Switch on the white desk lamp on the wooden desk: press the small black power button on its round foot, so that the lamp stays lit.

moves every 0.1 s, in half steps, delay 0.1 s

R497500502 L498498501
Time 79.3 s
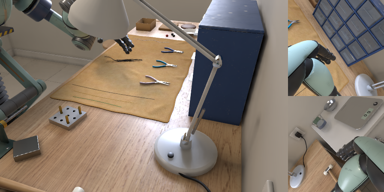C533 R400552320569541559544541420096t515488623i521606624m504606625r487607622e305589330 L477565438536542417423464448096t515512623i521394624m504394625r487393622e425591525

Lt507496501i500497499m500499500
Lt537474501i501491496m500491499r500496499
Lt558443487i503475486m500478495r499487495
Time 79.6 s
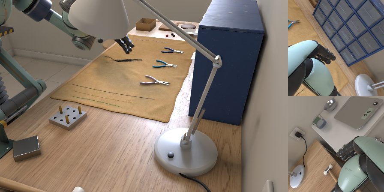C533 R400552320569541559544541420096t515488623i521606624m504606625r487607622e305589330 L477565438536542417423464448096t516511623i521394624m504394625r487393622e425591525

Lt550418467i505470479m500461483r497472485
Lt510412453i505470475m500465479r496469480
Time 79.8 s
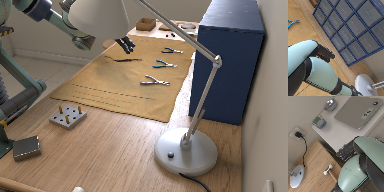C533 R400553320569541559544541420096t515488623i521606624m504606625r487607622e305589330 L477565438536542417423463448082t565475619i523379617m504378623r487384619e425591525

Lt486438464i503484485m500478483r496479484
Lt480468480i501495495m500491491
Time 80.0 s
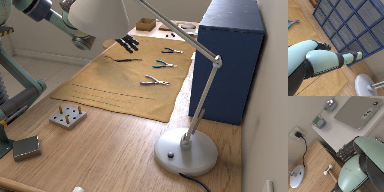C533 R400553320569541559544541420096t515488623i521606624m504606625r487607622e305589330 L477565438536542417423463448055t579430595i525365606m504356611r485366608e425591525

Lt489490495i499502502m500499499r499498498
Lt495506506i493527521m500521515r500511509
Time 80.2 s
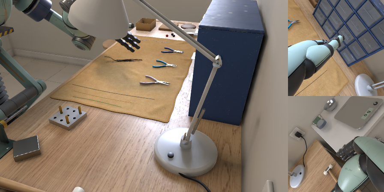C533 R400553320569541559544541420096t515488623i521606624m504606625r487607622e305589330 L477565438536542417423463448033t563401577i527358600m504348603r483358601e425591525

Lt492521512i490559528m500575519r503553521
Lt482535511i492580520m502601485r506591498
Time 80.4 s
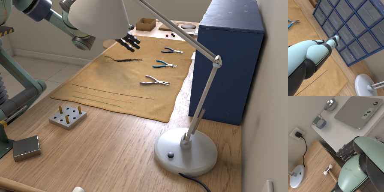C533 R400553320569541559544541420096t515488623i521606624m504606625r487607622e305589330 L477565438536542417423463448026t560400578i524365607m504353608r483360603e425591525

Lt468542500i497562506m502580455r507585458
Lt466542496i501534498m503535454r504548450
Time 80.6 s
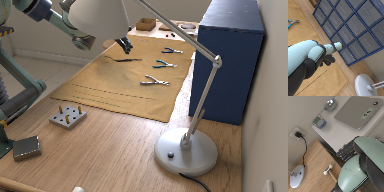C533 R400552320569541559544541420096t515488623i521606624m504606625r487607622e305589330 L477565438536542417423463448000t557412586i516413628m503422621r486413620e425591525

Lt469542496i500512498
Lt471542491i500507498r500501491
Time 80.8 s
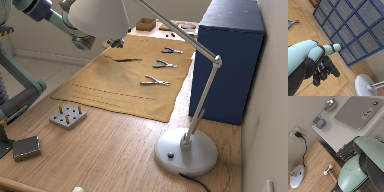C533 R400552320569541559544541420096t515488623i521606624m504606625r487607622e305589330 L477565438536542417423463448000t553413589i515440627m506456580r490459578e425591525

Lt474541491i499507498r500500495
L499502494503502498500t473542490i499507498
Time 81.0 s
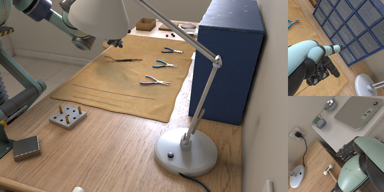C533 R400552320569541559544541420096t515488623i521606624m504606625r487607622e305589330 L477565438536542417423463448000t552413590i515439628m506457575r490460570e425591525

L502508485506504494500t475541491i498504498r500500497
R497498499 L507516473511506491500t475540491
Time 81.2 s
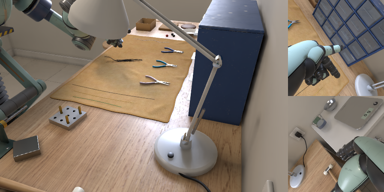C533 R400552320569541559544541420096t515488623i521606624m504606625r487607622e305589330 L477565438536542417422464448000t552413590i515441627m506457575r490460567e425591525

L512522458518510487500t476541490i497503498
L518528445523512484500i496502498
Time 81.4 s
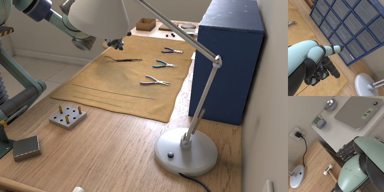C533 R400552320569541559544541420096t515488623i521606624m504606625r487607622e305589330 L478567435536544418420469449000t541411597i516443627m506457575r490460566e426591523

L520534437526514482500t492534494i497503499
L523536430527514479500t495512500i497501499e525490457
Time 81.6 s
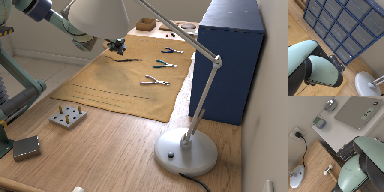C533 R400552320569541559544541420096t515488623i521606624m504606625r487607622e305589330 L481571427534551421415481451000t531448581i517449625m506457575r490460566e429590518

L527536428529514478500t496504499i497501499
L530536426529514478500t498503499i497501499
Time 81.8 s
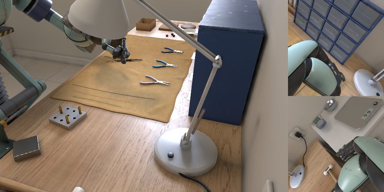C533 R400552320569541559544541420096t515488623i521606624m504606625r487607622e305589330 L483575421534555424412490453000t528454580i517450625m506457575r490460566e430590516

L532534422527514479500t498501499i498503499
L535534418527514479500t497501500i499504499
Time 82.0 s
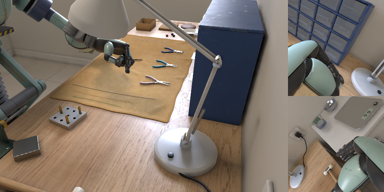C533 R400552320569541559544541420096t515488623i521606624m504606625r487607622e305589330 L486579413535561429410502457000t526456580i517450625m506457575r490460566e433589510

L538532416529514478500t498500500i499503499e527478428
L541532412529514478500t498500500i499500500e528472422
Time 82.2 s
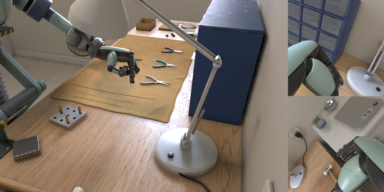C533 R400552320569541559544541420096t515488623i521606624m504606625r487607622e305589330 L491583405536565434408513463000t525456580i517451625m506457575r490460566e435588503

L540532408527512479500e522472412
L541534405527512479500t498500500e513472406
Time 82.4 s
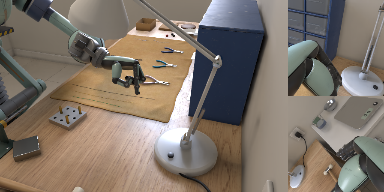C533 R400552320569541559544541420096t515488623i521606624m504606625r487607622e305589330 L495587395539569439408525469000t523456580i517453624m506457575r490460566e438585496

L538534405525512480500i499500500e507468400
L533532412521510485500
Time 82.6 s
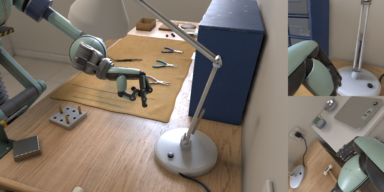C533 R400552320569541559544541420096t515488623i521606624m504606625r487607622e305589330 L500591385542572445409534477000t523456580i517452625m506457575r490460566e439582486

L527528425516508488500i500501500
L520522441509504492500
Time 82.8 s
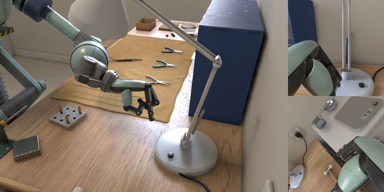C533 R400552320569541559544541420096t515488623i521606624m504606625r487607622e305589330 L504595375544575450411542484000t522456580i517452625m506457575r490460566e439579476

L515518456
L509510469500500500500
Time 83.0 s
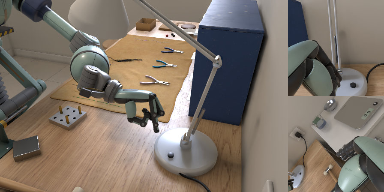C533 R400552320569541559544541420096t515488623i521606624m504606625r487607622e305589330 L507598368545575453412545487000t521456580i517452624m506457575r490460566e438577469

L504508479e497476460
L503504489e501478471
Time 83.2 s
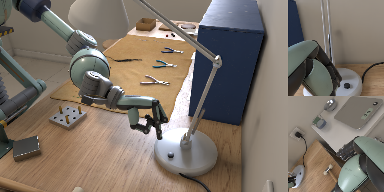C533 R400552320569541559544541420096t515488623i521606624m504606625r487607622e305589330 L509600364546576453412545487000t521456580i517452624m506457575r490460566e437576464

hold
L497498502
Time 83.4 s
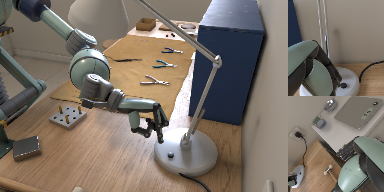C533 R400553320569541559544541420096t515488623i521606624m504606625r487607622e305589330 L509600363546575453412545487000t521456580i517452624m506457575r490460566e438574462

hold
hold
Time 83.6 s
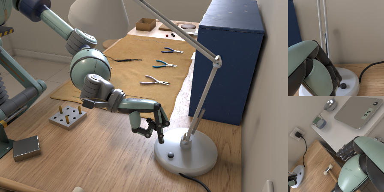C533 R400552320569541559544541420096t515488623i521606624m504606625r487607622e305589330 L509600363545575453412545487000t521456580i517452624m506457575r490460566e438574462

hold
hold
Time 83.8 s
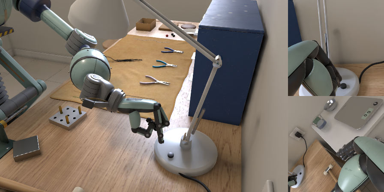C533 R400552320569541559544541420096t515488623i521606624m504606625r487607622e305589330 L509600363545575453412545487000t521456580i517452624m506457575r490460566e438574462

L495496503
hold
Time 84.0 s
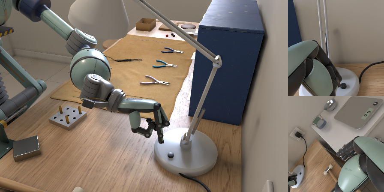C533 R400552320569541559544541420096t515488623i521606624m504606625r487607622e305589330 L509600363545575453412545487000t521456580i517452624m506457575r490460566e438574462

hold
L498498501
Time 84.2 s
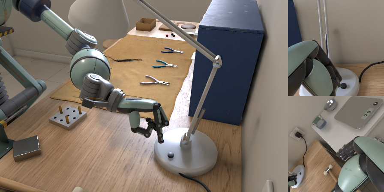C533 R400552320569541559544541420096t515488623i521606624m504606625r487607622e305589330 L509600363545575453412545487000t521456580i517452624m506457575r490460566e438574463

L508502498e499480475
L519506493e501468467
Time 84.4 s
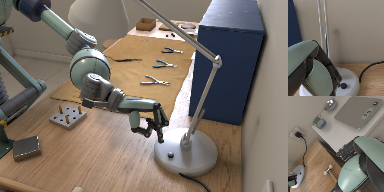C533 R400552320569541559544541420096t515488623i521606624m504606625r487607622e305589330 L509600363545576453412545487000t521456580i517452624m506457575r490460566e438574463

L524508493e501464462
L520512495e497470460
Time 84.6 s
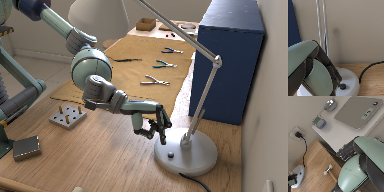C533 R400552320569541559544541420096t515488623i521606624m504606625r487607622e305589330 L512601362545575453412545487000t521456580i517452624m506457575r490460566e438571461

L512512497e492478463
L504512500e489486467
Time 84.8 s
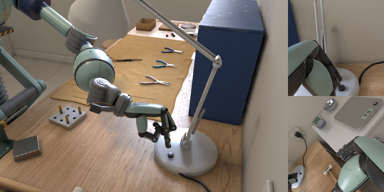C533 R400553320569541559544541420096t515488623i521606624m504606625r487607622e305589330 L515604361545575453412545487000t521456580i517452624m506457575r490460566e439567458

L499514503e488490472
L498516504e486494473
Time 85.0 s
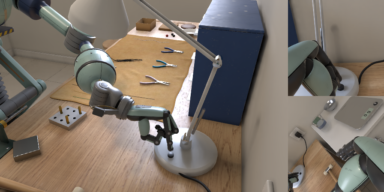C533 R400552320569541559544541420096t515488623i521606624m504606625r487607622e305589330 L515605360545575453412545487000t521456580i517452624m506457575r490460566e439567457

L496516505e486498473
L495512503
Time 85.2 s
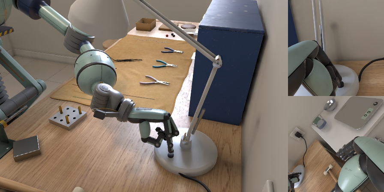C533 R400552320569541559544541420096t515488623i521606624m504606625r487607622e305589331 L516607360545575452412545487000t521456580i517452624m506457575r490460566e438566456

L495506503
hold
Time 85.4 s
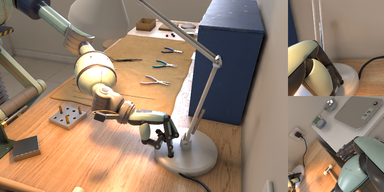C533 R400552320569541559544541420096t515488623i521606624m504606625r487607622e305589331 L516608360546575452412545487000t521456580i517452624m506457575r490460566e438567456

hold
L495494503
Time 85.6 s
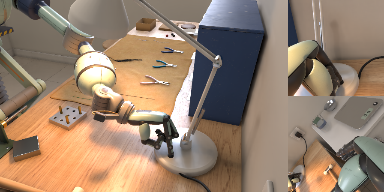C533 R400552320569541559544541420096t515488623i521606624m504606625r487607622e305589330 L516608360546575452412546487000t521456580i517452625m506457575r490460566e438567456

L495482503
L493468504e506482494
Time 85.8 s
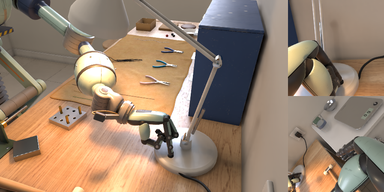C533 R400552320569541559544541420096t515488623i521606624m504606625r487607622e305589330 L515608360546575452412545487000t521456580i517452625m506457575r490460566e438567456

L486456508e515474502
L469450519e521480523
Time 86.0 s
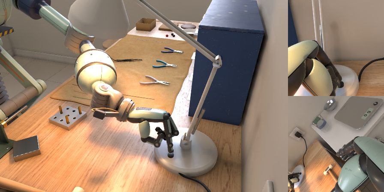C533 R400553320569541559544541420096t515488623i521606624m504606625r487607622e305589330 L515604361545575452412545487000t521456580i517452625m506457575r490460566e441564459

L450446525e522488536
R497498502 L440452532e520494541
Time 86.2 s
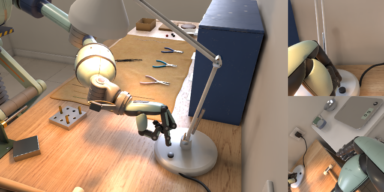C533 R400552320569541559544541420096t515488623i521606624m504606625r487607622e305589330 L513600362546575452412545487000t521456580i517452625m506457575r490460566e443563461

L435458535
L431466537
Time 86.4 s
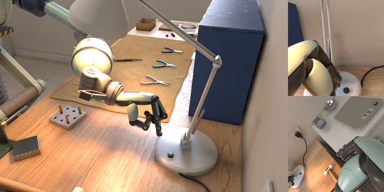C533 R400552320569541559544541420096t515488623i521606624m504606625r487607622e305589331 L506595365546575452412545487000t521456580i517452625m506457575r490460566e446562467

L430470535
L439476530e504502523
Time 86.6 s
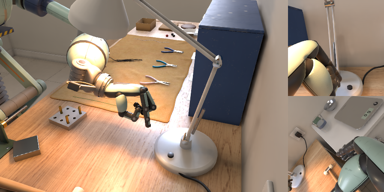C533 R400552320569541559544541420096t515488623i521606624m504606625r487607622e305589330 L499591369546575452412545487000t521456580i517452625m506457575r490460566e447562472

L448482526e505500516
L462488518e502502511
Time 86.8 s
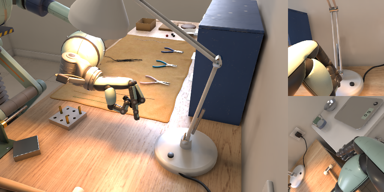C533 R400552320569541559544541420096t515488623i521606624m504606625r487607622e305589330 L493588372546575452412545487000t521456580i517452625m506457575r490460566e448563476

L475492513
L485492507
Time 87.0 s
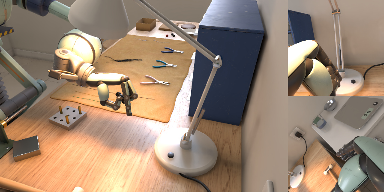C533 R400552320569541559544541420096t515488623i521606624m504606625r487607622e305589330 L488587375546575452412545487000t521456580i517452625m506457575r490460566e449563478

hold
hold
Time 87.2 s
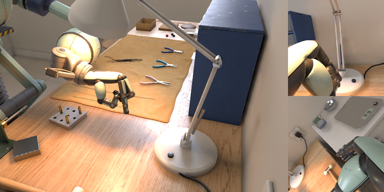C533 R400552320569541559544541420096t515488623i521606624m504606625r487607622e305589330 L487586375546575452412545487000t521456580i517452625m506457575r490460566e449563478

hold
Lt499499502i500497501
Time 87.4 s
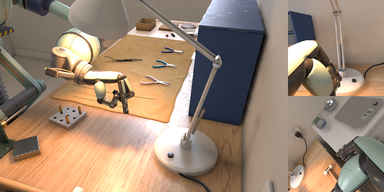C533 R400552320569541559544541420096t515488623i521606624m504606625r487607622e305589330 L487586375546575452412545487000t521456580i517452625m506457575r490460566e449563478

Lt499500515i499483504m500499511r500501505
Lt497517537i500462504m499488532r500498526
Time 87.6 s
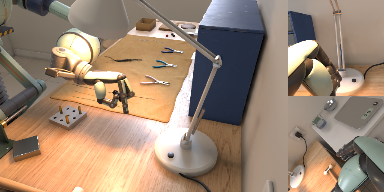C533 R400552320569541559544541420096t515488623i521606624m504606625r487607622e305589330 L487586375545575452412545487000t521456581i517452625m506457575r490460566e449563478

Lt495545541i502452500m498460547r498471551
Lt495552526i504465497m498441537r497443549
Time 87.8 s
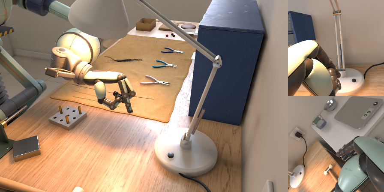C533 R400552320569541559544541420096t515488623i521606624m504606625r487607622e305589330 L487586375545575452412545487000t520457597i516435628m506456588r490462574e449563478

Lt497538507i502482497m499449517r498443528
Lt499519498i503488497m500473502r500464505
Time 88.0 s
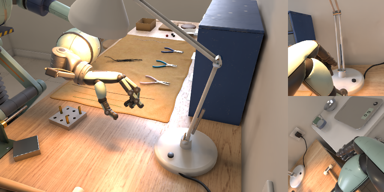C533 R400552320569541559544541420096t515488623i521606624m504606625r487607622e305589330 L487586375545575452412545487064t516493625i519406627m504422623r487436617e449563478

Li502491497m500491499r501484498
Lr500490498
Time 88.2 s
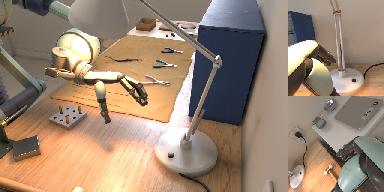C533 R400552320569541559544541420096t515488623i521606624m504606625r487607622e305589330 L487586375545575452412545487096t515509624i520400626m504396625r487403623e449563478

Lr500493499
hold
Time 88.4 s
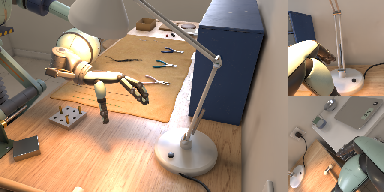C533 R400552320569541559544541420096t515488623i521606624m504606625r487607622e305589330 L487586375545575452412545487096t515512623i521398625m504394625r488397622e449563478

hold
hold
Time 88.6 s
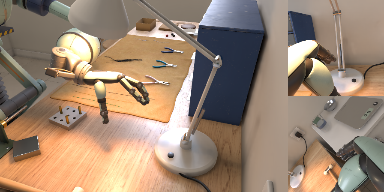C533 R400552320569541559544541420096t515488623i521606624m504606625r487607622e305589330 L487586375545575452412545487096t515512623i521399626m504394625r488393621e449563478

hold
hold
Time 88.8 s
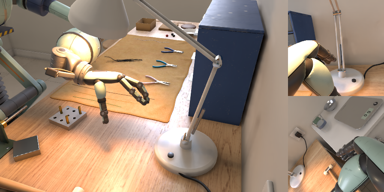C533 R400552320569541559544541420096t515488623i521606624m504606625r487607622e305589330 L487586375545575452412545487096t515512623i521399626m504394625r488393621e449563478

hold
hold
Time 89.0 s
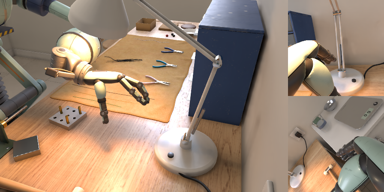C533 R400552320569541559544541420096t515488623i521606624m504606625r487607622e305589330 L487586375545575452412545487096t515512623i521399626m504394625r488393621e449563478

hold
hold
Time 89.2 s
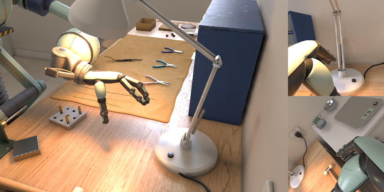C533 R400552320569541559544541420096t515488623i521606624m504606625r487607622e305589330 L487586375545575452412545487096t515512623i521399626m504394625r488393621e449563478

hold
hold
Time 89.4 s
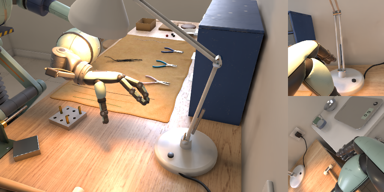C533 R400552320569541559544541420096t515488623i521606624m504606625r487607622e305589330 L487586375545575452412545487096t515512623i521399626m504394625r488393621e449563478

hold
hold
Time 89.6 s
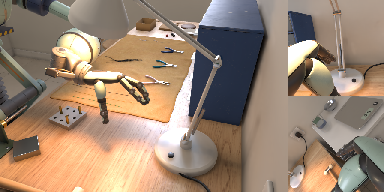C533 R400552320569541559544541420096t515488623i521606624m504606625r487607622e305589330 L487586375545575452412545487096t515512623i521399626m504394625r488393621e449563478

hold
hold
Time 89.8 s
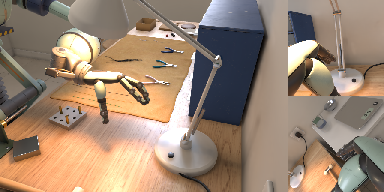C533 R400552320569541559544541420096t515488623i521606624m504606625r487607622e305589330 L487586375545575452412545487096t515512623i521399626m504394625r488393621e449563478

hold
hold
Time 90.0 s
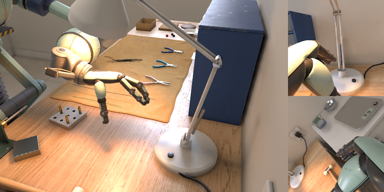C533 R400552320569541559544541420096t515488623i521606624m504606625r487607622e305589330 L487586375545575452412545487096t515512623i521399626m504394625r488393621e449563478

hold
hold
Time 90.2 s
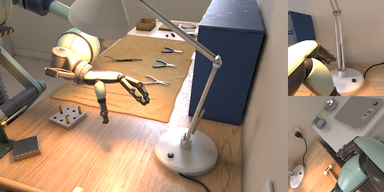C533 R400552320569541559544541420096t515488623i521606624m504606625r487607622e305589330 L487586375545575452412545487096t515512623i521399626m504394625r488393621e449563478

done
